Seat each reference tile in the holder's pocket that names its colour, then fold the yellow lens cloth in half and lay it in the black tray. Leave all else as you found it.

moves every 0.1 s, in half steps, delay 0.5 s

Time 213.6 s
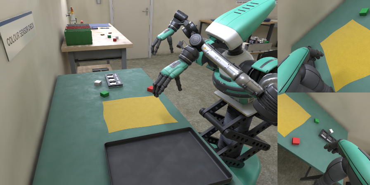C527 R532574529499600500405499468096t515488623i521606624m504606625r487607622l472604602e590554610 L527588428500600500595500531096t515512623i521394624m504394625r487393622l472396602e604572377

hold
R502492500 L502492500
R504478501500500502500e508478501 L504476501500500502500e494504509
R506458501e514452502 L504456501e493498515
R506442503e520432503 L504440501e494484521
R506440503e520424499 L506440501e496476524
R500446500e518428499 L502448500e499474520
R498458498e516436501 L498460500e503472517
R498462498e514442500 L498464500e506474515
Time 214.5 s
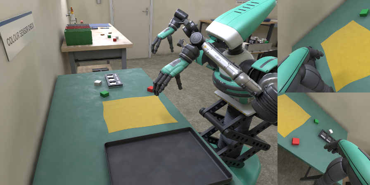C527 R533571529499600500405499468096t515488623i521606624m504606625r487607622l472604602e591553610 L527585428500600500595501531096t515512623i521394624m504394625r487393622l472396602e604573377

R498462500e512442500 L498464500e506474515
R498462500e510442500 L500464500e505474517
R498464500e510440500 L498464500e503478519
R496468497e508442499 L498470500e503482521
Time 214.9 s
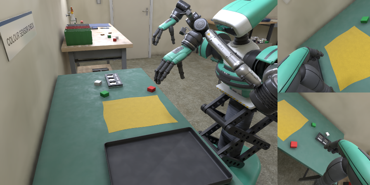C527 R533560529499600500405499468096t515488623i521606624m504606625r487607622l472604602e595538610 L528573428499600500595501531096t515512623i521394624m504394625r487393622l472396602e603568381

R496480499e504452501 L496484497500500498500e503494521
R496496499500500498500e500478500 L496500497e501506516
Le497510508
hold
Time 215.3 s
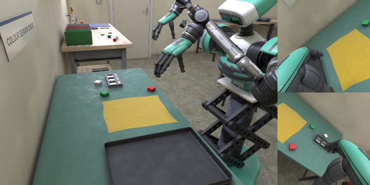C527 R533553529499600500405499468096t515488623i521606624m504606625r487607622l472604602e597526610 L528566428499600500595501531096t515512623i521394624m504394625r487393622l472396602e604563385

hold
hold
hold
B504502505
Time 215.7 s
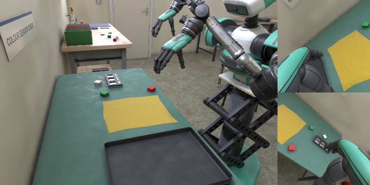C527 R533549529500600500405500468096t515488623i521606624m504606625r487607622l472604602e598516610 L527563428500600500595500531096t515512623i521394624m504394625r487393622l472396602e605561388

B513506515
B523512526
B530515533
B532516535
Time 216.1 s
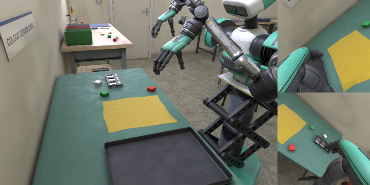C527 R532550529500600500405500468096t515488623i521606624m504606625r487607622l472604602e598517609 L527563428500600500595500531096t515512623i521394624m504394625r487393622l472396602e604562389

B529515533
B522512526
B513507516
hold
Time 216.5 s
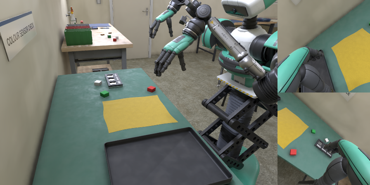C527 R527549519499600500407499463096t515488623i521606624m504606625r487607622l472604602e591517604 L526562418500600499594500535096t515512623i521394624m504394625r488393622l472396602e605562384

hold
hold
hold
hold
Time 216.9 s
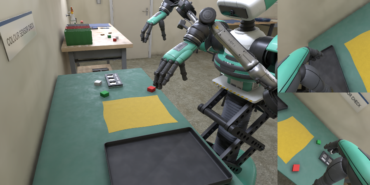C527 R516550498500600501411500455096t515488623i521606624m504606625r487607622l472604602e572517589 L524563398500600500590499543096t515512623i521394624m504394625r487393622l472396602e606562370

hold
hold
hold
R500520500500496500500t500502501i500498501m500497500r500497500l500498501
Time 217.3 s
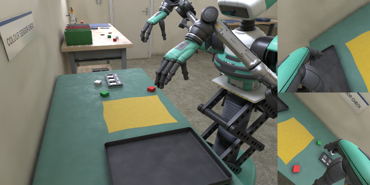C527 R517549499500600500411500455096t515488623i521606624m504606625r487607622l472604602e571517587 L525562398500600500590500544096t515512623i521394624m504394625r488393622l472396602e607562369

R499546497500490500500t500508501i500492501m500492500r500492500l500494503
R497578497500484500500t500511501i500489501m500488500r500488500l500492504
R495598496500480500500t500512500i500487500m500488500r500488500
R495612496500476500500t500504501i500499500m500499500r500495500l501496502e470596516
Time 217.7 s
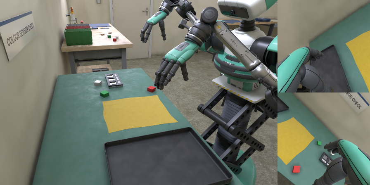C527 R517549498500600500411500455096t515488623i521606624m504606625r487607622l472604602e571517587 L525563397500600500590500544096t515512623i521394624m504394625r487393622l472396602e607562369

R495616494500476500500t500516501i500493501m500496500r500495500l501495502e485576514
R496616492500476500500t500503500i500497500m500496500r500497500e500536508
R496616492500476500500t500512500i500493500m500496500l500497501
R496614492500476500500t500495499i500502499
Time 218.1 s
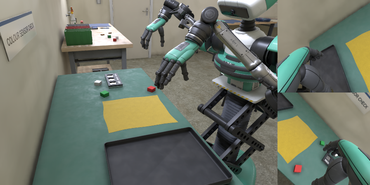C527 R516560498500600500414500448083t515497624i521595626m504596625r488596622l472598606e568523589 L525563397500600500590500544096t515512623i521394624m504394625r487393622l472396602e607562369

R495608494500476500500i500501500m500499500 L500500500
R497590497500482500500t500494499l500499500
R499566497500486500500
R501534498l500499501
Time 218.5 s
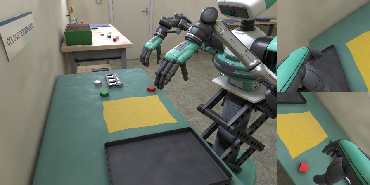C527 R516583496500600500425500434066t515508625i521588626m504591625r488590622l473592608e565538592 L525563398500600500590500544096t515512623i521394624m504394625r487393622l472396602e607562369

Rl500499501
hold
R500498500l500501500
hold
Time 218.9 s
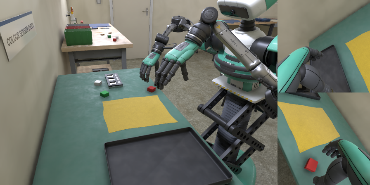C527 R515603494500600500435500424070t515505624i521589626m504590625r488590622l473591608e563541591 L525563397500600500590500544096t515512623i521394624m504394625r487393622l472396602e607562369

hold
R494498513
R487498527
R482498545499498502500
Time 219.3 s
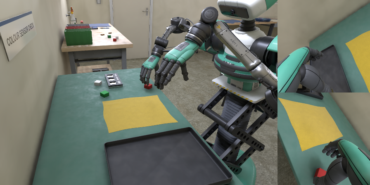C527 R516606494500600500437500422070t515504624i521589626m504590625r488590622l473590609e562543591 L525563397500600500590500544096t515512623i521394624m504394625r487393622l472396602e607562369

R480498552
R480498550500498500500
R484498539500498500500
R489498522
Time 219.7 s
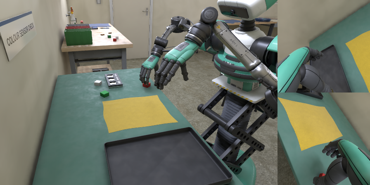C527 R515606496500600500437500422070t515504624i521589626m504590625r488590622l473590609e563542591 L525563397500600500590500544096t515512623i521394624m504394625r487393622l472396602e607562369

hold
hold
hold
R501512503500498500500t500507500i500496500m500494500r500495500l500495500
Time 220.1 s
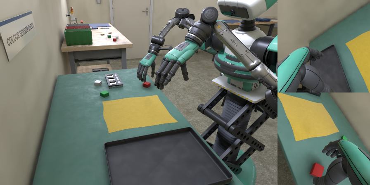C527 R511606505500600500438500421070t515504624i521589626m504590625r488590622l473590609e569530592 L525563397500600500590500544096t515512623i521394624m504394625r487393622l472396602e607562369

R498528506500496500500t500512500i500491500m500489500r500489500l500489500
R498540506500494500500t500513500i500490500m500488500r500488500l500490500
R499544504t500511500i500490500m500488500r500488500l500494499
R499536502t500510500i500488500m500488500r500488500l499493499
R499526502t500509500i500487500m500489500r500489500l500490500
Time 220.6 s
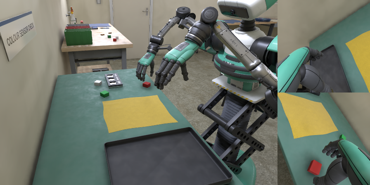C527 R510606507500600500439500421069t515504624i521589626m504589625r488590622l473590609e570528592 L525563397500600500590500544096t515512623i521394624m504394625r487393622l472396602e607562369

R500512500t500508500i500493500m500494500r500495500l500491500
Rt500503499i500496499m500498499r500495500
Rt502517495i500490497m500495498l500496500
R502504501501500498500t503530490i499484495m500492497
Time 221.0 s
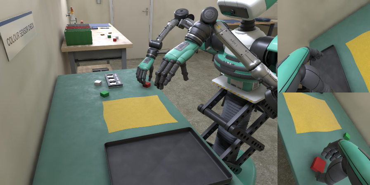C527 R510614508500600500441500419041t515519624i521577626m504574625r488575622l473578609e568531592 L525563397500600500590500544096t515512623i521394624m504394625r487393622l472396602e607562369

R502502501t503533488i499482494m500490496
Rt503534488i499480494m500488496r500499500l500498500
Rr500498500l500498500
R500490500501502498500
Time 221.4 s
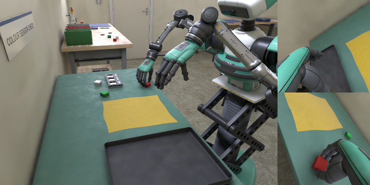C527 R510616508499600500441499419032t515522624i521570626m504569626r488566622l473568609e567533592 L525563397500600500590500544096t515512623i521394624m504394625r487393622l472396602e607562369

R500470500501508498500t504532488
R492444500499516496500t503530489i500481494m501489496
R477422501498524493500t503527491i500482495m501489497
R449428501497528491500t502526492
R415454503499530491500t502525492i499483495m501490497
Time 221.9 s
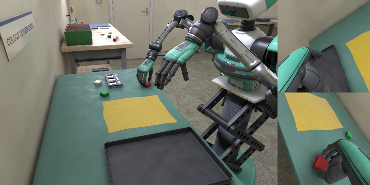C527 R510616508500600500441500419030t515524624i520569626m503569625r488563622l472565609e567533592 L525563397500600500590500544096t515512623i521394624m504394625r487393622l472396602e607562369

R399484502499530489500t502524493i499484496
R399498508497530491500t502522494
R405500510497528491500t502521494i500485496e449662461
R400500511498528493500i500486496m500491497e442632436
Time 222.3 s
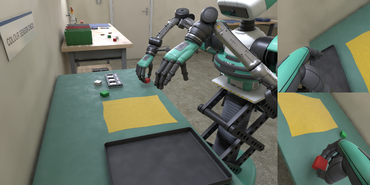C527 R508607508503600499434501425030t515525624i521570626m504570626r488562622l472564609e569530592 L525563397500600500590500544096t515512623i521394624m504394625r487393622l472396602e607562369

R392500504500530492500
R390506504500530492500t502523493i499486496
R394512503500530492500
R422524503499524496500t502525493i499484496m500490497
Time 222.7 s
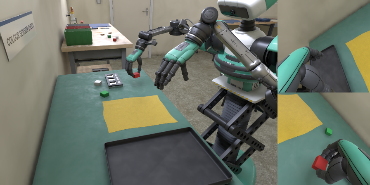C527 R490601509510599497420506441030t515524624i521569626m504569626r488562622l472564609e559551590 L525563397500600500590500544096t515512623i521394624m504394625r487393622l472396602e607562369

R453534502501518498500
R482526503500510500500
R496510501
hold
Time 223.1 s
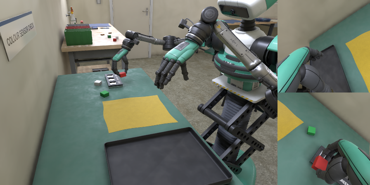C527 R469602510515599493410511458030t515524624i521569626m504569626r488562622l472564609e547573575 L525563398500600500590500544096t515512623i521394624m504394625r487393622l472396602e607562369

Rt501523493i500485496m501491497
R500500500502500501500
hold
Rt501522494i500486496
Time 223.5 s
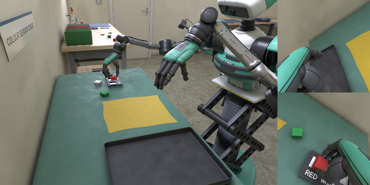C527 R458607510518598490406514470030t515524624i520569626m504569626r488562622l472564609e542576567 L525563397500600500590500544096t515512623i521394624m504394625r487393622l472396602e607562369

R499498497
R497500491500494500500
R495504488500492500500
R499510491
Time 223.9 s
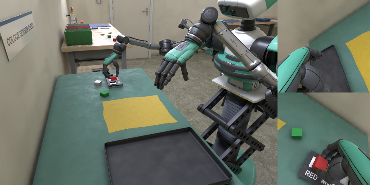C527 R458607510517598490405514471030t515524624i521569626m504569626r488562622l472564609e542576567 L525563397500600500590500544096t515512623i521394624m504394625r487393622l472396602e607562369

R501512498
R502514501t502523493
R500510500
R500508500
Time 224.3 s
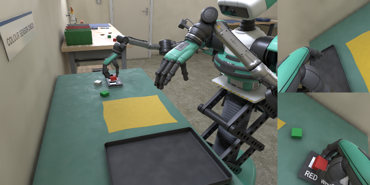C527 R457607510517598491406514470030t515524624i522569626m504569626r488562622l472564609e542576566 L525563398500600500590500544096t515512623i521394624m504394625r487393622l472396602e607562369

R497504501t503524493i499486496
R494502505
R495502503503500505500
R500504500508500515500
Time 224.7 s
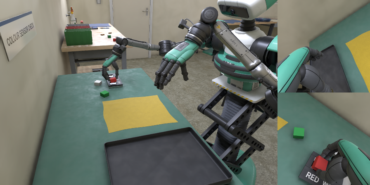C527 R457610509518598492406514467030t515524624i522569626m504569626r488562622l472564609e541577565 L525563397500600500590500544096t515512623i521394624m504394625r487393622l472396602e607562369

R505506497512500523500
R509510499513500525500
R507510498512500521500
R504506499
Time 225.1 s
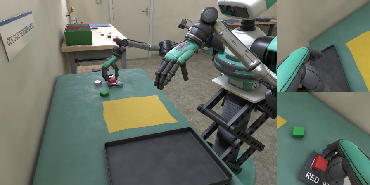C527 R457611509518598492406514467030t515524624i521569626m504569626r488562622l472564609e541578565 L525563397500600500590500544096t515512623i521394624m504394625r487393622l472396602e607562369

hold
R500500500
hold
Rt501520495i499488497m500493498
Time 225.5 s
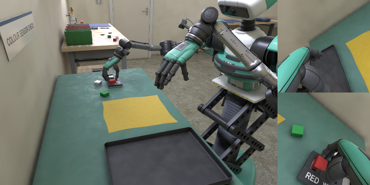C527 R457612509505600498405504468030t516524624i521569626m504569626r488562622l472564609e544578569 L525563397500600500590500544096t515512623i521394624m504394625r487393622l472396602e607562369

Rt500508498i500495499m500497499
R503500499t500499500i500501500m500501500
R503498499t500499500i500501500m500501500r500502500l500502500
Rt500499500i500502500m500502500r500503500l500503500
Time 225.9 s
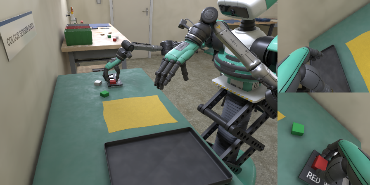C527 R457613509500600501405500468030t516524624i521569626m504569626r488562622l472564609e545578570 L525563397500600500590500544096t515512623i521394624m504394625r487393622l472396602e607562369

R502496501t500498500i500502500m500502500r500503500l500503500
R502492501t500496500i500505500m500505500r500506500l500506500
R499482502t500491500i500509500m500509500r500511500l500515500
R498468499t500487500i500513500m500513500r500517500l499520500
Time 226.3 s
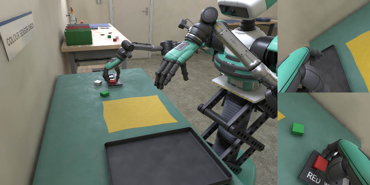C527 R457613508500600501405500468033t516522624i521570626m504570626r488562622l472564609e545578570 L525563397500600500590500544096t515512623i521394624m504394625r487393622l472396602e607562369

R495452484500496500500t500487500i500513499m500514499r500520500l500518499
R492442464500488500500m500509499r500514500
R488456444498478499500l501504499
R486478429498470499500i500501500
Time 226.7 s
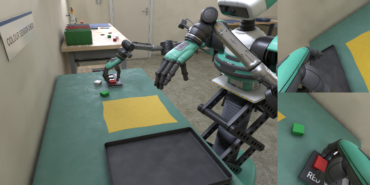C527 R458612508500600501405500468041t516519624i521575626m504574626r488568622l472570610e545578570 L525563397500600500590500544096t515512623i521394624m504394625r487393622l472396602e607562369

R484498422500464500500
R483504421499462502500
R483510426497464501500
R485518433497468501500
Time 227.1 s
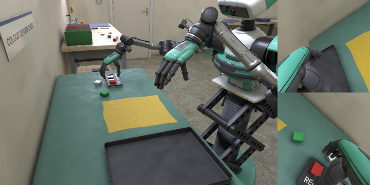C527 R456603504500600501407500463069t516505624i521589625m504589625r488589622l472591609e542577567 L525563398500600500590500544096t515512623i521394624m504394625r488393622l472396602e607562369

R487520446497474501500
R491518462500480500500
R494510479
hold
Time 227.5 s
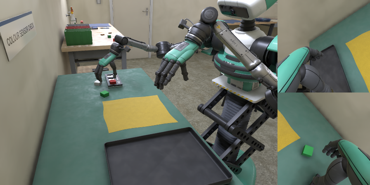C527 R453602491500600501417501444070t516504624i521589625m504589625r488589622l472592608e536577555 L525563397500600500590500544096t515512623i521394624m504394625r487393622l472396602e607562369

R500500500497500501500
R502498501
hold
R501502498500498500500t499505500i500494500m500495500r500496500l500495501
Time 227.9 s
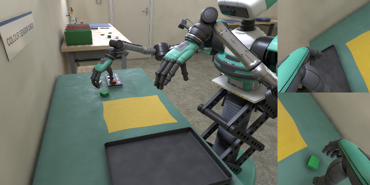C527 R451606479501600501430501428070t516504624i521589625m504589625r488589622l472592608e533577545 L525563397500600500590500544096t515512623i521394624m504394625r487393622l472396602e607562369

R502510494500496500500t499511500i500489500m500489500r500490500l500490501
R501518490500494500500t500512500i500487500m500488500r500489500l500488500
R501524490500494500500t500511500i500488500m500488500r500488500l500489500
R500530492500496500500t500510500i500488500m500488500r500488500l500489500
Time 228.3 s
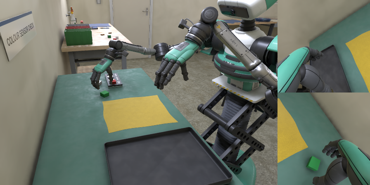C527 R451606478500600500430500428070t516504624i521589625m504589625r488589622l472592608e533578544 L525563398500600500590500544096t515512623i521394624m504394625r488393622l472396602e607562369

R501534496t500509500i500490500m500489500r500488500l500490500
R501532498500498500500t500509500i500495500m500495500r500494500l500496500
R501522498t500503500i500497500m500497500r500496500l500497500
R502520501t500504500
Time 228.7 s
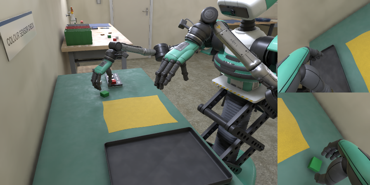C527 R451609477500600500433500426048t515515624i521577625m504578625r488579622l473579609e533578543 L525563397500600500590500544096t515512623i521394624m504394625r487393622l472396602e607562369

Rt501508498i500495499m500499501
R503520503t502518495i499490498m500496500
Rt502521493i499489497m500495500
Rt501515495m500497500r500494500l500494500
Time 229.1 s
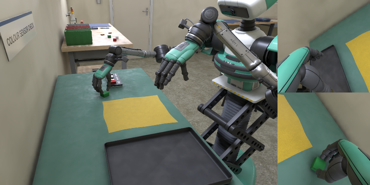C527 R450613475499600499434499425025t515526625i521566625m504566624r488567622l472570609e533580542 L525563397500600500590500544096t515512623i521394624m504394625r487393622l472396602e607562369

R498502499500500500500t501511497i500492498m500500501
Rm500501500
hold
hold
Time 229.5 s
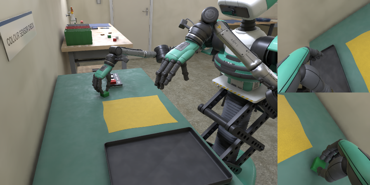C527 R451614475499600499434498425018t515530624i521564625m504563624r488566622l472568609e533580542 L525563397500600500590500544096t515512623i521394624m504394625r488393622l472396602e607562369

hold
R500500500500500500500
hold
hold
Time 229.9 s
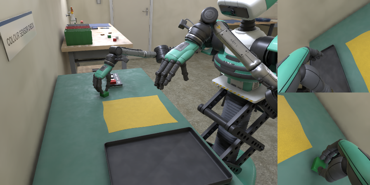C527 R450613475498600498434498425017t514531623i521564625m504562624r488560622l472562609e534581543 L525563397500600500590500544096t515512623i521394624m504394625r487393622l472396602e607562369

hold
hold
Rt502504499i500497499m500504501r500504500l500504500
Rt502493501i500506500m500511502r500509500l500511501
Rt501484501i500514500m500516502r500515500l500513501
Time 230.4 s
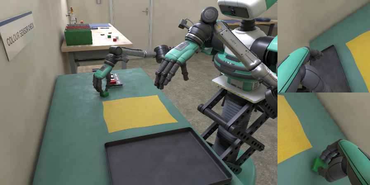C527 R450613475499600498434498425017t514531623i521564625m504562624r488560622l472562609e533581543 L525563397500600500590500544096t515512623i521394624m504394625r487393622l472396602e607562369

Rt500483501i500515500m500511501r500511500l500513500
Rt500489500i500509500m500511500r500511500l500510499
Rm500504500
Rm500502500
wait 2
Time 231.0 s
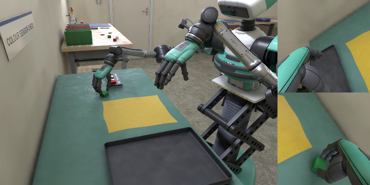C527 R450613475498600498434498425037t515521624i521574626m504574625r488571622l472574611e533581543 L525563397500600500590500544096t515512623i521394624m504394625r487393622l472396602e607562369

hold
R502494501503500497500t500495500i500505500m500504500r500505500l500504500
R503488503506500495500t500490500i500510500m500510500r500510500l501506500
R505476504506500495500m500509500l501505500
R504472501
R502478501l500503499
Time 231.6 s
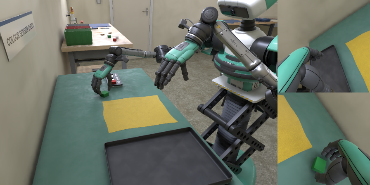C527 R450614475499600498434498425050t515514624i521579625m504580625r488579622l472582609e533581543 L525563397500600500590500544096t515512623i521394624m504394625r487393622l472396602e607562369

hold
hold
hold
R498508499500494500500t500507500i500495500m500494500r500495500l500496500
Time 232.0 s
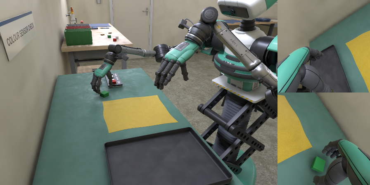C527 R451611476501600501434502425068t515506624i521588626m504589625r487589622l473588609e533579542 L525563397500600500590500544096t515512623i521394624m504394625r487393622l472396602e607562369

R496518499499488502500t500513500i500489500m500489500r500490500l500491500
R497528497497486501500t500513500i500488500m500488500r500489500l499491500
R499532497497490501500t500511500i500488500m500488500r500488499
R498526499t500510500i500488500m500488500r500488499l499493499
R499518502t500509500i500489500m500489500r500489500l500491499
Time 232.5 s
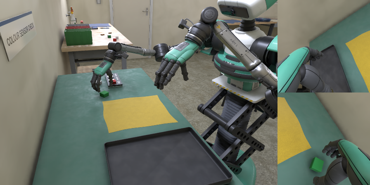C527 R451609476501600501434502425070t515504624i521589625m504589625r487589622l473589609e532578542 L525563397500600500590500544096t515512623i521394624m504394625r487393622l472396602e607562369

Rt500507500i500494500m500495500r500495500l500491500
R501506503t500505499i500496499m500499499r500495500
Rt502518495i499490497m500496498l500496500
Rt503530489i499483494m500492496
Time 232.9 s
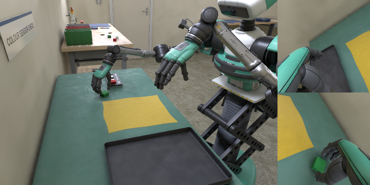C527 R450614475501600500440501420043t515518624i521576626m504576625r487577622l472579610e532579540 L525563397500600500590500544096t515512623i521394624m504394625r487393622l472396602e607562369

Rt503532488i499481494m500490497
R500494500501502498500t503533488i499479494m501488497r500498500l500498500
R500474500501506498500
R500448508499514496500i499478493
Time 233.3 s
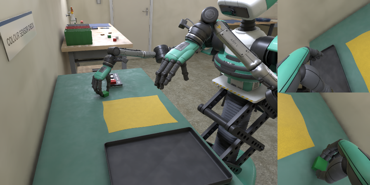C527 R450615475500600500440500420032t515522625i521570626m504570626r487567621l472569609e533580540 L525563397500600500590500544096t515512623i521394624m504394625r487393622l472396602e607562369

R500424521500520494500t503530489i499479494m500488496
R500426548500524494500t503528490i500481494m500489496
R499452579499524491500t502526492i500482495
R497482606499526491500t502524492i500483495m500490496
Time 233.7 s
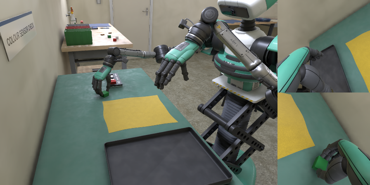C527 R450615475500600500440500420030t515525624i521570626m504570625r487564621l472566609e533580540 L525563397500600500590500544096t515512623i521394624m504394625r487393622l472396602e607562369

R496494614499526491500t502523493m500490497
R496498614500526492500i499484495m500491497
R497498612500528492500t502523493
R497498612499528491500
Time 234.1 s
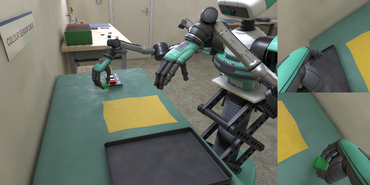C527 R450603479504600500431502428030t515525624i521570626m504570626r488562621l472565609e532576543 L525563397500600500590500544096t515512623i521394624m504394625r487393622l472396602e607562369

R498498615499526491500e521482553
R497500612499526491500t502526492i500483495m501490497
R497504606500524492500
R499514585500522494500
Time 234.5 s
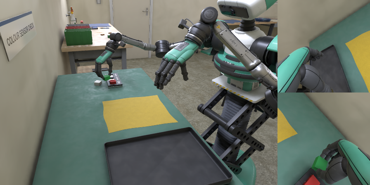C527 R450601498509600498420506440030t515524624i521569626m504570626r488562621l472565609e535575555 L525563398500600500590500544096t515512623i521394624m504394625r487393622l472396602e607562369

R499526556499516496500
R500528527501510496500
R499516510501506498500
hold
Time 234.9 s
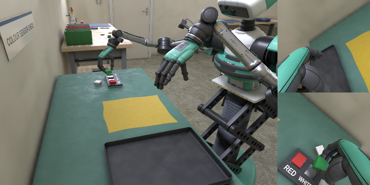C527 R449601524514599494410511458030t515524624i521569626m504570626r488562621l472565609e539572565 L525563397500600500590500544096t515512623i521394624m504394625r487393622l472396602e607562369

hold
hold
hold
R501508503500502500500
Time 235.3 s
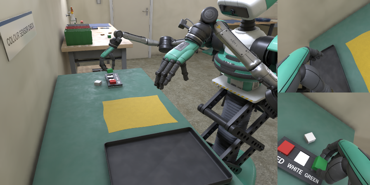C527 R449605537518598492406514469030t515524624i522569626m504570626r487562621l472565609e542572569 L525563398500600500590500544096t515512623i521394624m504394625r487393622l472396602e607562369

R503516505500504500500
R503518505
R499514502
R500508500
R500506500
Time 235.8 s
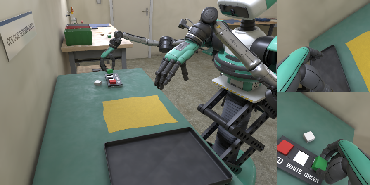C527 R448606537518598492406514470030t515524624i522569626m504570626r488562621l472565609e542572569 L525563397500600500590500544096t515512623i521394624m504394625r487393622l472396602e607562369

R497502503
R492502504501500503500
R497504503505500510500
R504506499511502518500
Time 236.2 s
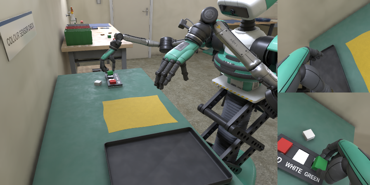C527 R449609538517598491405514472030t515524624i522569626m504570626r488562621l472565609e543573570 L525563398500600500590500544096t515512623i521394624m504394625r487393622l472396602e607562369

R509508497516502524500
R509510497514500523500
R505508497508500515500
R503504499504500508500
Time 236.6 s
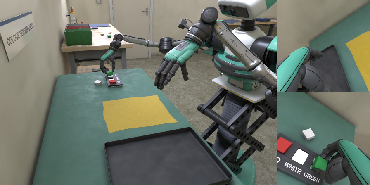C527 R448610538517598492405514472030t515524624i522569626m504570626r488562621l472565609e543573570 L525563397500600500590500544096t515512623i521394624m504394625r487393622l472396602e607562369

Rt503525492
hold
hold
Rt501513497i499492498m500495498
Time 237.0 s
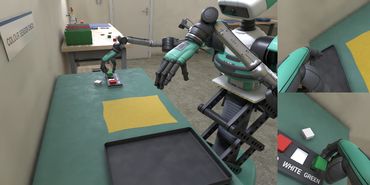C527 R449611538503600500404503473030t515524624i522569625m504570626r487562621l472565609e548573576 L525563397500600500590500544096t515512623i521394624m504394625r487393622l472396602e607562369

R502500501t499500500i500500501m500499500
Rt500499500i500501500m500501500r500501500l500501500
R502498501t500499500i500501500m500502500r500502500l500502500
R500494500t500499500i500502500m500502500r500503500l500503500
R500490500t500498500i500503500m500503500r500504500l500504500
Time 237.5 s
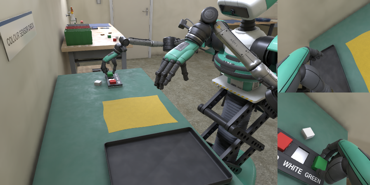C527 R449612537500600501404500472030t516524624i522569625m504570626r488562621l472565609e550573577 L525563397500600500590500544096t515512623i521394624m504394625r487393622l472396602e607562369

R499480497t500492500i500508500m500507500r500511500l500512500
R495466494t500488500i499512499m500512499r500517500l500517500
R487456481498508499500t500485500i499515499m500515499r500521500l500517500
R479456466499518497500r500514500l501510500
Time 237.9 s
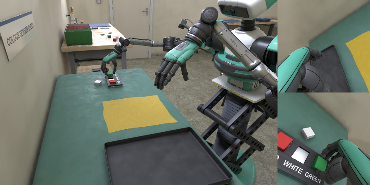C527 R449612538500600501404500473034t515521624i522571626m504571626r487563621l472566609e550573578 L525563397500600500590500544096t515512623i521394624m504394625r487393622l472396602e607562369

R471472451501530498500r500508500
R467490444500536500500l501503499
R465504443500538500500l500503499
R467510446500538500500
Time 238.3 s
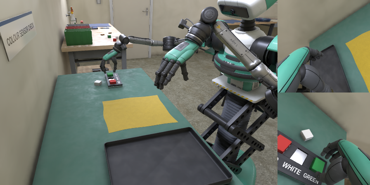C527 R449608537500600501404500473049t515514624i522579626m504579626r487575622l472578610e549572577 L525563398500600500590500544096t515512623i521394624m504394625r487393622l472396602e607562369

R468514448500538500500
R471520451500536500500
R476520461500528500500
R484516472500520500500
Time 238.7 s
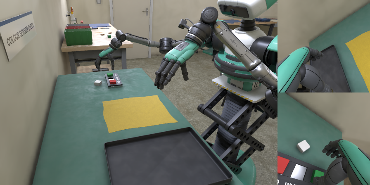C527 R443602528500600501400500490070t515504624i521589625m504590625r487590622l473589609e542574567 L525563397500600500590500544096t515512623i521394624m504394625r487393622l472396602e607562369

R491508487500512500500
hold
hold
hold
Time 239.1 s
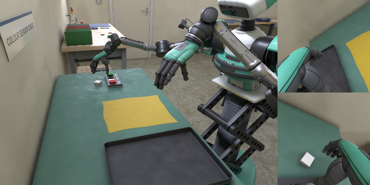C527 R437605518500600500401500516071t515504624i521589625m504590625r487590622l472591608e535576553 L525563397500600500590500544096t515512623i521394624m504394625r487393622l472396602e607562369

hold
R499508496t500503500i500496500m500497500r500497500l500497501
R499516491502498501500t500509500i500490500m500492500r500492500l500492501
R497524489t500513500i500486500m500488500r500488500l500488500
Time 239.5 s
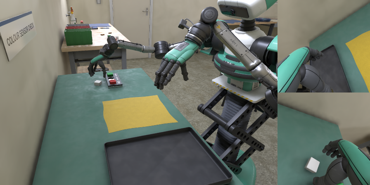C527 R434607514501600500403501526071t515504624i521589625m504590625r487590622l472591608e532575547 L525563397500600500590500544096t515512623i521394624m504394625r487393622l472396602e607562369

R497528491499498502500t500512500i500487500m500488500r500488500l500490500
R498532493t500510500i500488500m500488500r500488500l500490499
R501530496500498500500t500509500i500490500m500488500r500488500l500489500
R501524498t500509500i500496500m500495500r500495500l500496500
R500518500t500501500i500501500m500495500r500495500l500495500
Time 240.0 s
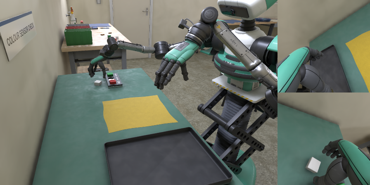C527 R434608513501600500403500525063t515507624i521585625m504586625r487586622l473587610e532576547 L525563397500600500590500544096t515512623i521394624m504394625r487393622l472396602e607562369

Rt501511498i500494499m500498499r500496500l500496500
Rt502524493i499486497m500494498
Rt503534487i499481494m500491496
Rt503533488m500491497
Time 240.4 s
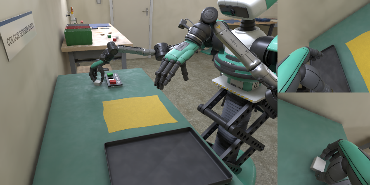C527 R434614512500600500403500524034t515521624i521569625m504570625r487571622l473572609e533578546 L525563397500600500590500544096t515512623i521394624m504394625r487393622l472396602e607562369

R499502502t504533488i500479494m500488497r500497500l500497500
R499496502498498499500i500478493
R499482502496492499500r500498500
R499462502495484496500t503530490i499480494m501489496
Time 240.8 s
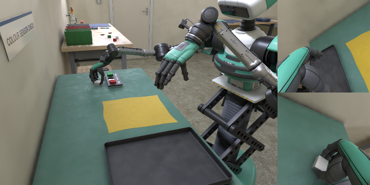C527 R434616512500600501403500523031t515523624i521569625m504569625r487565622l472567609e533579545 L525563397500600500590500544096t515512623i521394624m504394625r487393622l472396602e607562369

R501440503495478494500t502527491i499482495
R514434509494472494500t502524492i499483495m500490496e498474527
R534440519492468493500t502523493i499484495m500491497
R551458531490468491500t502521494i499485496
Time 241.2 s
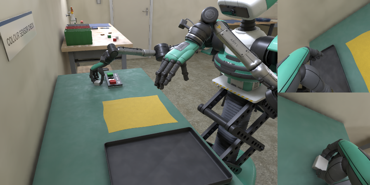C527 R434616512500600500403500523030t515524624i522569626m504569626r487562622l472564609e533579545 L525563397500600500590500544096t515512623i521394624m504394625r487393622l472396602e607562369

R563478539491466489500m500492497
R565498541492468491500t502522494
R560512537492470491500
R546522527494474492500t502524493i499484495m500491497
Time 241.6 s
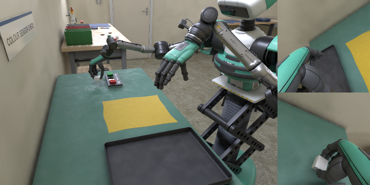C527 R435607512504600497401504509030t515524624i522569626m505569626r487562622l472564609e533575548 L525563397500600500590500544096t515512623i521394624m504394625r487393622l472396602e607562369

R528526517494480494500
R512524508497486497500t503526492
R505514504499494497500i499484495
Ri499483495
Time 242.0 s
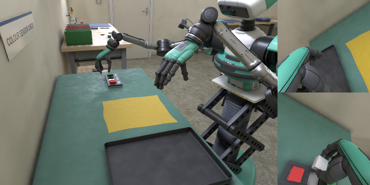C527 R446602519511599493401510487030t515523624i522568626m504569625r487562622l472564609e538575561 L525563398500600500590500544096t515512623i521394624m504394625r487393622l472396602e607562369

hold
hold
R498508499
R498516499498498499500
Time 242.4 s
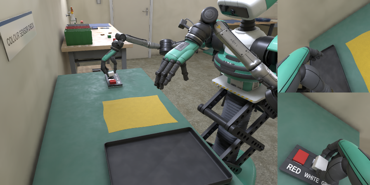C527 R453607523516598492405513472030t515523624i522568625m504569625r487562622l472564609e543576568 L525563397500600500590500544096t515512623i521394624m504394625r487393622l472396602e607562369

R498518499
R500514500
R500508500
R500506500
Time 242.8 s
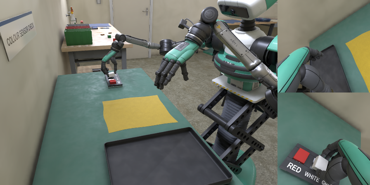C527 R453607523517598492405514471030t515523624i521568625m504569625r487562622l472564609e543576568 L525563397500600500590500544096t515512623i521394624m504394625r487393622l472396602e607562369

R497502503
R494502505502500501500
R497502503506502508500
R503504499511502518500
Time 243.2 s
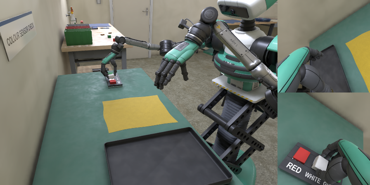C527 R453611523517598491406514470030t515523624i521568626m504569625r487562622l472564609e543577567 L525563397500600500590500544096t515512623i521394624m504394625r487393622l472396602e607562369

R508508496513500525500
R509510497513500525500
R505508497510500516500
R503504499
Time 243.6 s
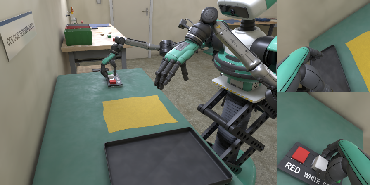C527 R452612524517598492405514471030t515523624i521568625m504569625r487562622l472564609e543578567 L525563397500600500590500544096t515512623i521394624m504394625r487393622l472396602e607562369

hold
hold
hold
Rt501513497i499492498m500495499
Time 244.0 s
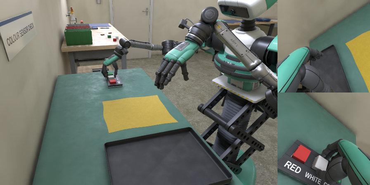C527 R453613523501600500404501472030t516523624i521568625m504569625r487562622l472564609e547578572 L525563397500600500590500544096t515512623i521394624m504394625r487393622l472396602e607562369

Rt500499500i500499500m500499500
R502498501i500501500m500501500r500501500l500501500
Rt500499500i500502500m500502500r500502500l500502500
R502496501t500499500i500502500m500503500r500503500l500503500
R500492500t500498500i500503500m500503500r500504500l500504500
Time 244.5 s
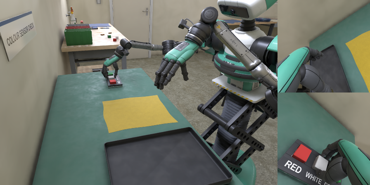C527 R453613523500600501404500471030t516523624i521568625m504569625r487562622l472564609e548578573 L525563397500600500590500544096t515512623i521394624m504394625r487393622l472396602e607562369

R500482500t500493500i500508500m500508500r500513500l500512500
R500472500t500491500i500511500m500510500r500513500l500517500
R500454500t500493500i500508500r500511500
R500442500r500508500
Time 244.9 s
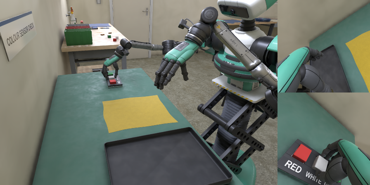C527 R453613523500600501404500472035t516521624i521571626m504571626r487563622l472565609e548578573 L525563397500600500590500544096t515512623i521394624m504394625r487393622l472396602e607562369

R500442500t500499500l500502500e489478501
R500454500
R502474501
R500490500
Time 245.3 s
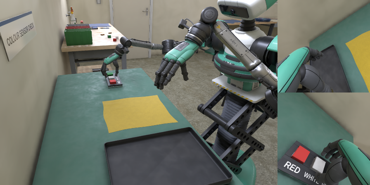C527 R453610523500600501404501472052t515513624i521580626m504580626r487576622l472580610e548577573 L525563397500600500590500544096t515512623i521394624m504394625r487393622l472396602e607562369

hold
hold
hold
hold
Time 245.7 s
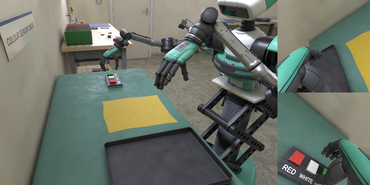C527 R453599523500600501404500472056t515511624i521582626m504582626r487582622l472584609e546574573 L525563397500600500590500544096t515512623i521394624m504394625r488393622l472396602e607562369

Li501500500r500508501l500502501
Li502500500m501500500r500538496l502520507
Li502500500m502500500r502563471l505551498
Lr502553450l507561471
Lr502525452l505540452
Lr501504474l502513465
Ll500500486
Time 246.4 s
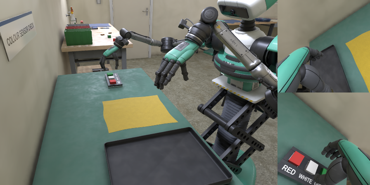C527 R453599523500600501404500472056t515511624i521582626m504582626r487582622l472584609e545574573 L525563397500600500590500544096t515512623i521394624m504394625r488395622l472396603e607562369

Lr500500498l501500498
Ri500501500 Lr500500498l501500498
Rt500495501i500507501m500504500r500494498l501499500
Rt500486501i501512501m501512501r501476489l503483498 Ll500500498
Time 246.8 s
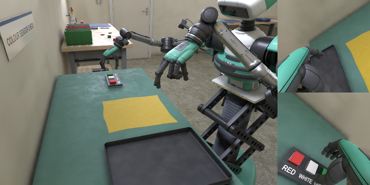C527 R453599523500600501404500472056t515511624i521582626m504582626r487582622l472584609e545574573 L525563397500600500590500544096t515512623i523394624m506394625r490460575l479462577e607562369

Rt500480499i502519499m502519500r502460465l506462485 Ll500500498
Rt500483497i502517497m502519499r502467451l506457461
Rt500490498r501484463l503475458
Rl500494469 Ll500499499
Ri500501500r501500497l500502488
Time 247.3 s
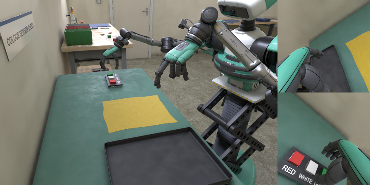C527 R453599523500600501404500472062t515508625i521586627m504584626r487578620l473583609e545574573 L525563397500600500590500544096t515512623i523394624m506394625r490460566l479462562e607562369

Rm500501500r501500498l500501495
Rr500501496l501500497 B502501501
Rr500501496 B506503504
Rr500500498 B513507508
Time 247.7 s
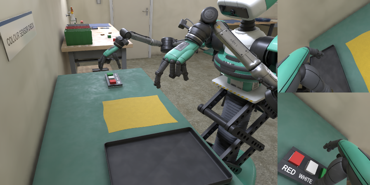C527 R453599523500600501404500472096t515488623i523605624m506605625r489539572l479537569e545574573 L525563397500600500590500544096t515512623i523394624m506394625r490460566l479462561e607562369

Rr500500499 B520511513
B526515517
B531517520
B535519523
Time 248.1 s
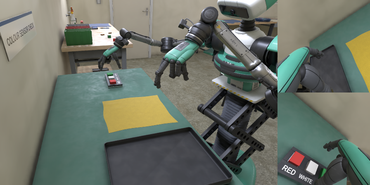C527 R452599523500600501404500471096t515488623i523606624m506606625r490540568l479539560e545574573 L525563397500600500590500544096t515512623i523394624m506394625r490460566l478461560e607562369

B537521525
B538522525
B538521525
B536520524
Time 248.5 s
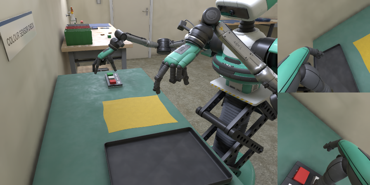C527 R446599508500600501405500468096t515488623i523606624m506606625r490540566l479539559e538574563 L523563385500600500588500547096t515512623i523394624m506394625r490460566l478461560e606562361

B533519522
B529516519
B524513516
B517509512
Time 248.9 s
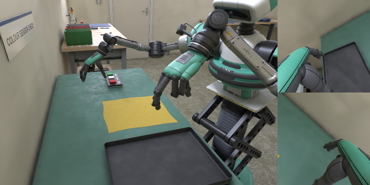C527 R436599484500600501407501462096t515488623i523606624m506606625r490540566l479539559e524574542 L521563366500600500585500552096t515512623i523394624m506394625r490460566l478461560e605562346

B510506506
hold
hold
R503498504
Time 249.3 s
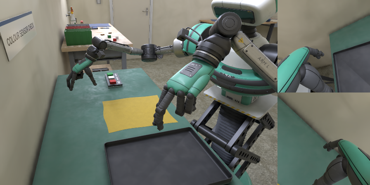C527 R427599456500600501410501456096t515488623i523606624m506606625r490540566l479539559e512574522 L520563344500600500581500558096t515512623i523394624m506394625r490460566l478461560e605562331

hold
hold
hold
hold
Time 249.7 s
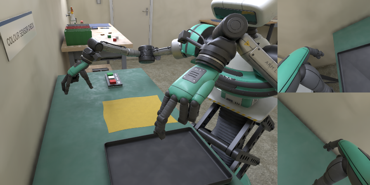C527 R426599449500600501411501455096t515488623i523606624m506606625r490540566l479539559e508574515 L520563338500600500581500559096t515512623i523394624m506394625r490460566l478461560e605562325

hold
R504500500500496500500t500504501i500493501m500496500 L501506516500508500500t500496501i501507501m500504500
R509500496500492500500t500510501i500487501m500490500 L501514532500516500500t500490501i501513501m500510500
R513500493500488500500t500511501i500486500m500488500 L502522553500526500500t500489501i500514501m500512500
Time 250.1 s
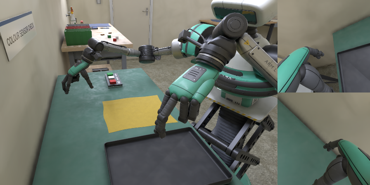C527 R426599449500600501411501455096t515488623i523606624m506606625r490540566l479539559e508574515 L520563339500600500581500559096t515512623i523394624m506394625r490460566l478461560e605562326

R515498492500486500500t500512500i500489500m500488500 L502524564500532500500t500488500i500512500m500512500
R517500493500482500500t500512500i500490500m500488500 L500528572500538500500t500488500i500511500m500512500
R520500492500482500500t500511500i500494500m500489500 L501530575500538500500t500489500i500504500m500511500
R520502492500482500500t500506500i500496500m500495500 L500532577500538500500t500494500i500504500m500505500
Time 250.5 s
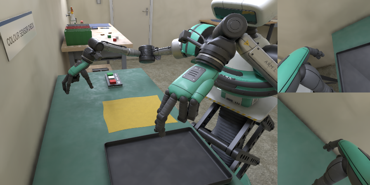C527 R426599449500600501412501453096t515490624i523601625m506604625r490540566l479539559e508574515 L520564341500600500583500556096t515510624i524399625m506396625r490460566l478461560e606562326

R520500492500482500500t500501500i500499500m500499500 L502532578500540500500t500499500i500501500m501500500
R518500491498482499500t500507500i500495500m500497500r500501498 L503530576500540500500t500493500i500505500m500503500r500499499l500500499
R518500491498482499500t500502500i500499500m500498500r500501500 L503530576503540499500t500498500i500501500m500502500r500499500l501500500
R518500491500482500500t500506500i500497500m500496500r500500499 L500530577503538499500t500494500i500503500m500504500l501500499
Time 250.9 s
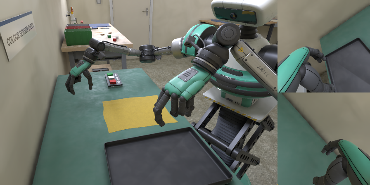C527 R429599448500600501417501444065t515506624i523585625m506588625r490540566l479539559e509573516 L520569353500600499593500536065t515494624i524416626m506412625r490460566l478461560e606566327

R520500492500482500500t500498500i500502500m501500500r500500501 L500532577500538500500t500502500i500499500m500501500r500500501l501500500
R520500492500482500500 L500532577500538500500
R520500492500482500500m500501500 L501530575500540500500i500498500m500499500
R518500491500482500500 L503530576502540501500
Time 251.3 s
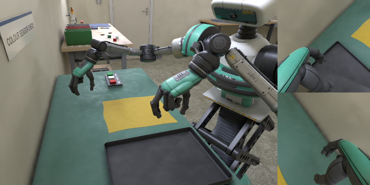C527 R433599446500600501425501434054t515512624i523581625m506583625r490540565l479539559e510573518 L521575369500600499600500510055t515488624i524419626m506417625r490460565l478461559e604571329

R518502491498482499500 L503530576502538501500
R521502491498480499500 L502532578502538501500
R521502491500480500500 L500532577500538500500e475510521
R521500491500480500500 L499530574500538500500
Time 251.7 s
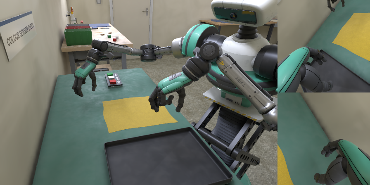C527 R437600444500600501434501425055t515512624i523582625m507582625r490540566l479539559e510573519 L521582385500600499599499483054t515488624i524419626m506419625r490460566l479461559e601576332

R523500490500478500500 L500528568500536500500
R530502486500472500500 L503522558502530501500
R535504485500466500500 L502518548502524501500
R541508483498462499500 L500516543500522500500
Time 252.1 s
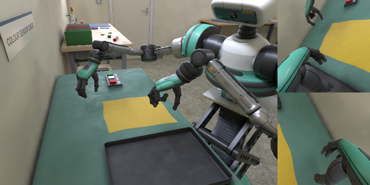C527 R440600443500600501442500418056t515512624i523582625m506582625r490540566l479539559e511573520 L521587398500600500592500460056t515489624i524418626m506418625r490460566l479461559e597580336

R541510483498460499500 L501518541500522500500
R538512484500460500500 L501518541500520500500
R538514484500460500500 L502516544503520499500
R539516482498462499500 L500516543500522500500
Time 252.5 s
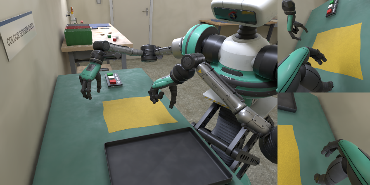C527 R446601440499600501459501409056t515512624i523582625m506582625r490540566l479539559e511574520 L522593413500600500578500437056t515489624i524418626m506418625r490460566l479461559e592581341

R538518484499462497500 L501518541500522500500
R535520485500462500500 L501516541500522500500
R533520485500462500500 L502518544502522501500
R524516488500472500500 L502520553502526501500
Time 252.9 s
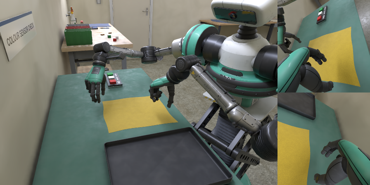C527 R454603437499600500485500401056t515512624i523582625m506582625r490540566l479539559e511576519 L522597422500600499568500426056t515489624i524418626m506418625r490460566l479461559e589583345

R515510492500482500500e497500494 L501524562500530500500
R508504497500492500500 L501526566500534500500
L501526566500534500500
R502500501500498500500 L502522556502528501500e476490533
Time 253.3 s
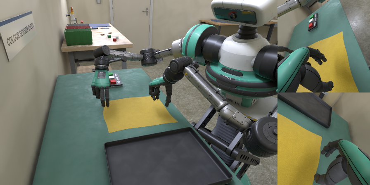C527 R460606434500600500509500400056t515512624i523582625m506582625r490540566l479539559e511579516 L522600429500600499557499418056t515489624i524418626m506418625r490460566l479461559e585584349

L501516541502520501500e478478516
L500506521e486480504
L501502507500504500500
hold
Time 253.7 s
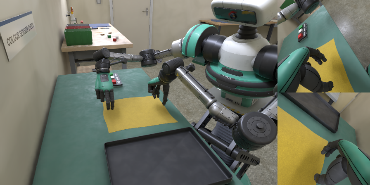C527 R464609432500600500524500403056t515512624i523582625m506582625r490540566l479539559e510579515 L522605442500600500536500407056t515489624i524418626m506418625r490460566l479461559e580585357

R500500500
hold
R499510497 L501510498
R501526494498500499500 L502526496502498501500
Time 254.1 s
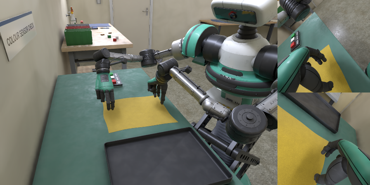C527 R464609432499600500525500403056t515512624i523582625m506582625r490540566l479539559e510579515 L522608450500600500525500403056t515489624i524418626m506418625r490460566l479461559e576582361

R503540490 L505540496
R502542492 L505540496
R500534496 L504534497
R499526497 L501526498
R500518500 L500518500
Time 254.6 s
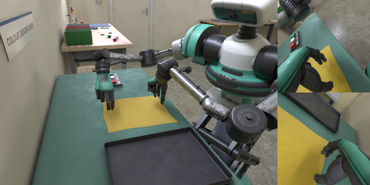C527 R464609432499600500525500403056t515512624i523582625m506582625r490540566l479539559e510580514 L522609450500600500524500403056t515489624i524418626m506418625r490460566l479461559e576582361

R500512500 L500512500
R500510500 L500512500
R500510500 L500510500
L500508500
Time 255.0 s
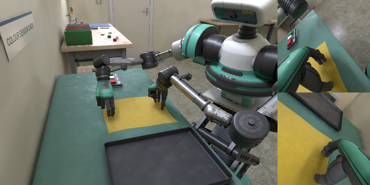C527 R465616431500600499525499403056t515512624i523582625m506582625r490540566l479539559e511582514 L523615449500600501525501403056t515489624i524418626m506418625r490460566l479461559e578586361

R499508502499498497500 L498508499501500498500
hold
Lt500499500
hold
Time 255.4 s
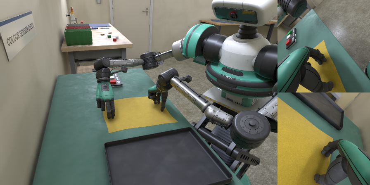C527 R465619430500600499525500403056t515511624i523582625m506582625r490540566l479539559e511583513 L523618449499600501525501403056t515489624i524418626m506418625r490460566l479461559e579587361

Rt500503500i500497500m500498500 Lt500496500i500502500m500502500
Rt500509500i500492500m500492500 Lt500491500i500508500m500508500
Rt500512500i500488500m500488500 L500506500t500488500i500512500m500512500
Rt500508500i500488500m500488500 Lt500496500i500512500m500512500
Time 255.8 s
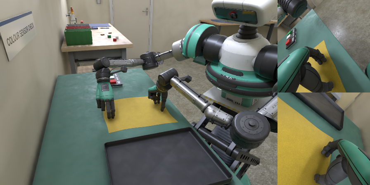C527 R465619430500600500525500403056t515511624i523582625m506582625r490540566l479539559e511583513 L523618449500600501525501403056t515489624i524418626m506418625r490460566l479461559e579587361

Rt500499500i500488500m500488500 Lt501501500i500513500m500512500
R501506498t500505499i500499499m500498499 L499506497t501496499i500504499m500501499
Rt501516498i500496499m500495498r500500498l500501498 Lt501485498i499508498m500503498r500500498l500500498
R500506500t502526496i499494498m500492497r500500497l501500497 Lt502476496i499513497m500506497r500500497
Rt502527495i499491498m500491497r500500497l501500497 Lt502475495i498514497m500509497r500500497l500500497
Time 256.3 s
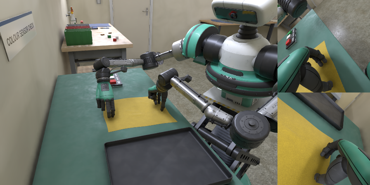C527 R465619431500600500525500403045t515513625i523573625m506575626r490540566l479539559e511583513 L523618449499600501525501403045t514485625i524424626m506427625r490460566l479461559e579587361

Rt502521495i499491498m500491498r500500497l501500497 Lt502481496i499511498m500508498r500500497
Rt501513497i499493499m500493499r500500497 Lt500490497i499510498m500507499r500500497l501500498
Ri499493499m500494499r500500497l500500498 Lt500494498i500508498m500506499r500500497l501499498
Rt500507498i500493498m500495499r500500497l500500498 L501502498t500494499i500507499m499506499r500500497l500499498
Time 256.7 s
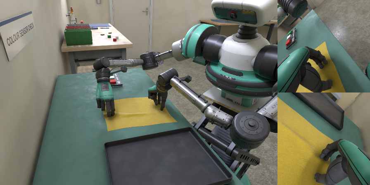C527 R465619431500600500525500403035t515517624i523565625m506567624r490540565l479539558e511583513 L523618449500600501525501403034t515481624i524430625m506434624r490460565l479461558e579587361

Ri500492498m500495499l500500498 Lt500494499i499507499m499506499l500500498
Rt499502500i500493499m500497501r500501497l500501498 Lr500499497l500500498
Rt499499501i499495499m500499501 Lt500497500i499505499m500505499l500499498
Rt499497502i499496499m500500501l500501499 Lt499500501i500504500m501503500l500499498
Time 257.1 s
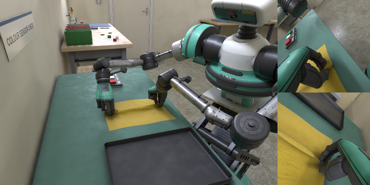C527 R465619430501600499525499403002t517540620i522557623m506558622r490540562l479539555e511583513 L523618449500600501525501403002t517459619i523441623m506443622r490460562l479461556e579587361

Rt499496502i500497500m500501501r499501499l500501499 Lt499503502i500503500r499499499
Rt499502500i499494499m500498500r499502499 Lt500496500i500506499m500505499l500499499
R499500502t500508498i499492498m499495499l500501500 L500502500t500492498i499508498m499507498r500498499
Rt500509497 Lt500491497i499508497
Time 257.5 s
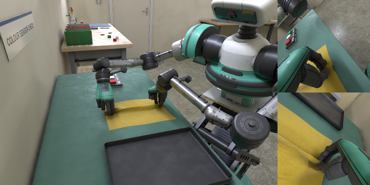C527 R465619430500600499525499403000t517542620i523555624m506553622r490541558l479540552e511583513 L523618449500600501525501403000t517458620i523444624m505445623r490459558l479460553e579587361

Rt500509497i499492497m500495498 Lt500490496i499508497m500507497
R499500502t500509497 L503502499i499508497m500507497
R500498500i498492497 L503500499
R502494501t500510496l500500499 L498496499
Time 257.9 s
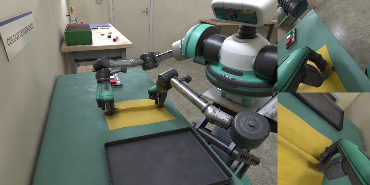C527 R465619430501600499525499403000t517540622i523554625m506552623r490542557l478541551e511583513 L523618449499600501525502403000t517460622i523445625m506447624r490458557l478458551e579587361

R504490502i498492497m499495498 L496492498t500489496
R505484503 L496484500i498508497
R504476500i498492497 L497476501m499508496
R503468499r500500499 L500468500
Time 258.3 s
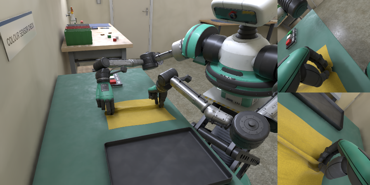C527 R465619430501600499525499403000t517540622i524553625m506551623r490543557l478542551e511583513 L523618449500600501525501403000t517460622i524446625m506447625r490457556l478458551e579587361

R500460500 L500460500t500488496e489476494
R500456500i498492497 L500454500e483460489
R502452501 L501452503e483456489
R502456501 L502458501e488464493
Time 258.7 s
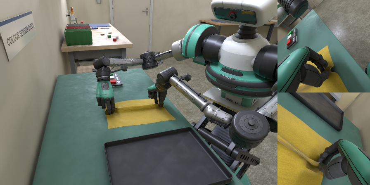C527 R465617431501600499525499403000t516540622i524552625m506550623r490543556l478542551e511583514 L522616449500600501525501403000t517461622i524446625m506448625r490457556l478458551e578586361

R502462501t501511496 L502462501e491470495
R501476498 L502474501e493478496
Rm500495498
Ri498492497 L500498500
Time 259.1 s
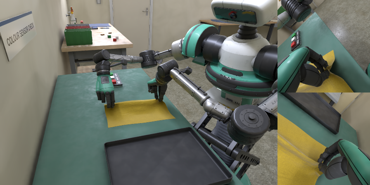C527 R465609431500600499525499403000t516540622i523552625m506550623r490543556l478542550e510581514 L522608449500600501525501403000t517460623i524447625m506451623r490457556l478458551e576581360

hold
Rt501512496
Ri498492497
R501496498 L501496498
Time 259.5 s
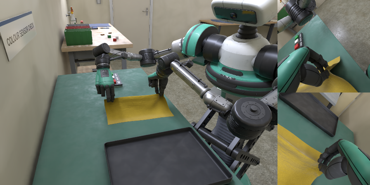C527 R466602431500600499525499403000t516540622i523551625m506550623r490543556l478542550e509578513 L522601449500600501525501403000t517460623i524447625m506451623r490457556l478458551e574575358

R505482491i498491497 L505484487
R510466481 L507466474
R515448467t500513495m499494497 L511448458
R518438457502498501500 L515440447498498499500
R523440444 L521444434m500505498
R524454433 L523458426
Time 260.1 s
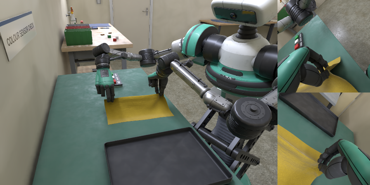C527 R465602431501600499525499403000t516540623i523551625m506550624r490543556l478542550e509578513 L522601449500600501525501403000t517460623i524447625m506451623r490457556l478458551e574574358

R525480423 L525480418498500499500t500488496
R526500416500498500500 L526500416498498499500i498508497
R527516415 L527514419
R525520414 L526518421t500487495e560512450
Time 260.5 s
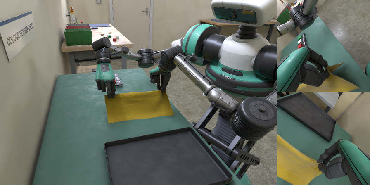C527 R468593425500600499526499403000t516540623i524550625m506549624r490543556l478542550e506577508 L524592441500600501526501403000t517460623i524447625m506451623r490457556l478458551e576571353

R525522414500498500500 L525520423500498500500i498509497m500506497
R525522414 L526520421
R525524414 L527524419498498499500
R524528416 L528528417
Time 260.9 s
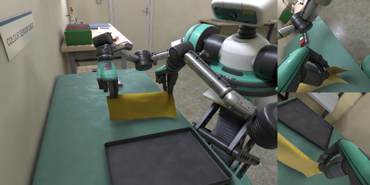C527 R473588410500600500526500404000t516540623i524550625m506549624r490543556l478542550e502577496 L529587426500600500527500404000t517460623i524447625m506451624r490457556l478458551e584571343

R523534417499498502500 L527534419
R522538424 L524538424
R519538433 L521536434
R516536443 L519534442
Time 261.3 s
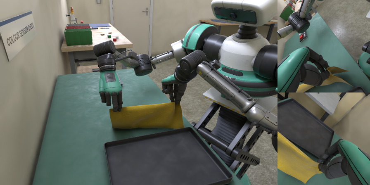C527 R478592393500600500528500404000t516540623i524550625m506549624r490543556l478542550e501579482 L534591410499600500528500404000t517461623i524447625m507451624r490457556l478458551e597574334

R515532449 L516532448
R514530451498502499500 L514532451
R514530451 L516532452e540498489
R514530451 L516530452e539496491
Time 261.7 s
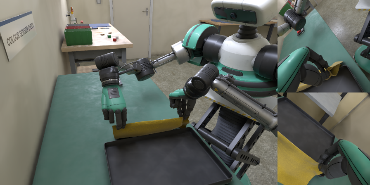C527 R483598376500600501529501404000t516540623i524550625m506549624r490543556l478542550e502581470 L539598393500600500529500404000t517461623i524447625m507451624r490457556l478458551e610577328

R515528449 L515528449
R514526448 L516524448
R516524448 L519522447
R515520447 L516518448
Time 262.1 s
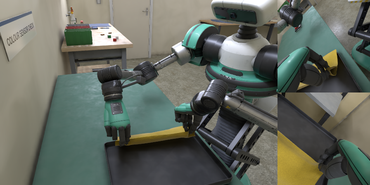C527 R486605365500600500529500404000t516539623i524550625m506549624r490543556l478542550e505582462 L542604382500600500529500404000t517461623i524447625m507451624r490457556l478458551e620578326

R515514449 L514514451
R512510459 L513512457
R506504476 L509506475
R502502492
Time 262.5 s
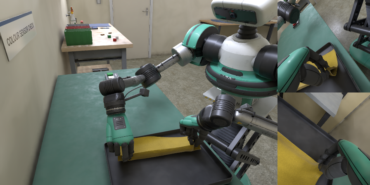C527 R489610356500600500529500404000t516540623i524550625m506549624r490543556l478542550e508582453 L545610373500600500529500404000t517461623i524447625m507451624r490457556l478458551e628578324

hold
hold
hold
R501500498 L503500499
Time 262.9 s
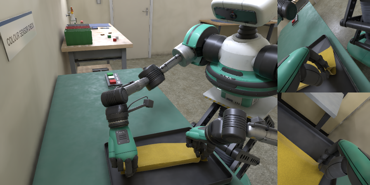C527 R492615345500600500529500404000t516539623i524550625m506549624r490543556l478542550e512580444 L548614362500600500529500404000t517461623i524447625m507451624r490457556l478458551e633577324

R502500492t501509497i498495498m500498499r500500501l500500501 L504498493t499490496i499505498m499502498r499500501l500501501
R504498484t500496500i500510501m500511501r500499502l501498503 L506498485t498504500i500492500m499489501r499500503l501502503
R506498480t499481502i502524502m500524502r500498506l501498505 L507498479t498519501i501479501m500476501r500501506l501502506
R507498479t499477502i501526501m500521501r500498508l501498507 L508500477t498523502i501476501m500480501r500502505l501502507
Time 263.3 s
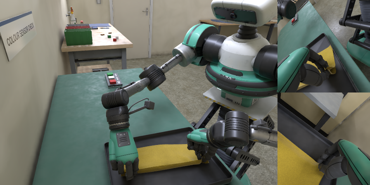C527 R493615344500600500529500404000t516539623i524550625m506549624r490543556l478542550e512579443 L548614361500600500529500404000t517461623i524447625m507451624r490457556l478458551e634577324

R508496477i499517499m500517500r500499507 L507498479t499518501i500483500m500482500r500501503
R507494479 L506494480m500491500r500500502
R507488483r500500502l500500502 L506488485r500500502l500500501
R504482488 L505482487r500500502l500500501
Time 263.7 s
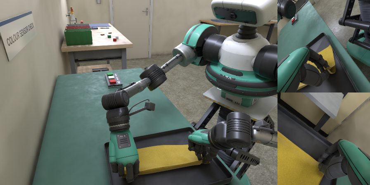C527 R493615342500600500529500404001t516538623i524555626m506555624r490542558l478540552e513579442 L549614359500600500529500404002t516462623i524444625m506445624r490457558l478460553e634577323

R505468491 L505468491
R503456495 L503454495r500501501
R501434498 L501436498r500501501
R500422500 L501424503e489474492
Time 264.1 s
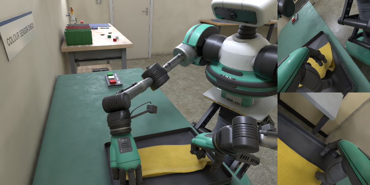C527 R494614337500600500529500404044t515517625i523577626m506576625r490540565l479539558e515576437 L550613355500600500529500404045t515483624i524423626m506423625r490458563l479461559e636576323

R500416500 L499418502e485470490
R502420501e492456494 L499422502r500500501
R502436501 L500438500
R500454500 L500454500
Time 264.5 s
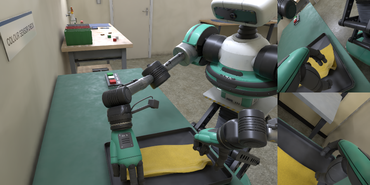C527 R495607336500600500529500404045t515516625i523577626m506577625r490540566l478539560e515573435 L551606353500600500529500404046t515484624i524422626m507422625r490459565l478461560e636574322

R502480501 L502478501
hold
R500498500
hold
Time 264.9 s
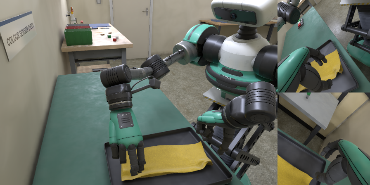C527 R495592336499600500529500404045t515516625i523577626m506577625r490540566l478539560e514566434 L551591353500600500529500404046t515484624i524422626m507422625r490460566l479461560e634569321

hold
hold
hold
hold
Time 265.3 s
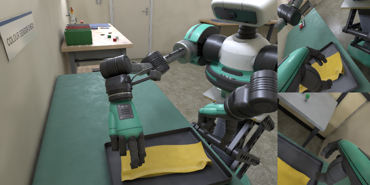C527 R495587336500600500528500404045t515516625i523577626m506577625r490540566l478539560e513562433 L551586353500600500529500404046t515484624i524422626m507422625r490460566l479461560e632567321

hold
hold
hold
hold
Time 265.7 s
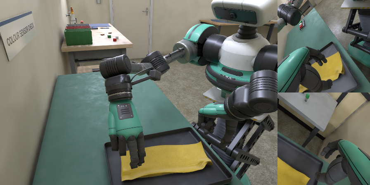C527 R495587336500600500528500404045t515516625i523577626m506577625r490540566l478539560e513562433 L551587353500600500529500404046t515484624i524422626m507422625r490460566l479461560e632567321

hold
hold
hold
hold
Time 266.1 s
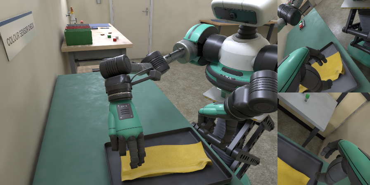C527 R495587336500600500528500404045t515516625i523577626m506577625r490540566l478539560e513562433 L551587353500600500529500404046t515484624i524422626m507422625r490460566l479461560e632567321

done
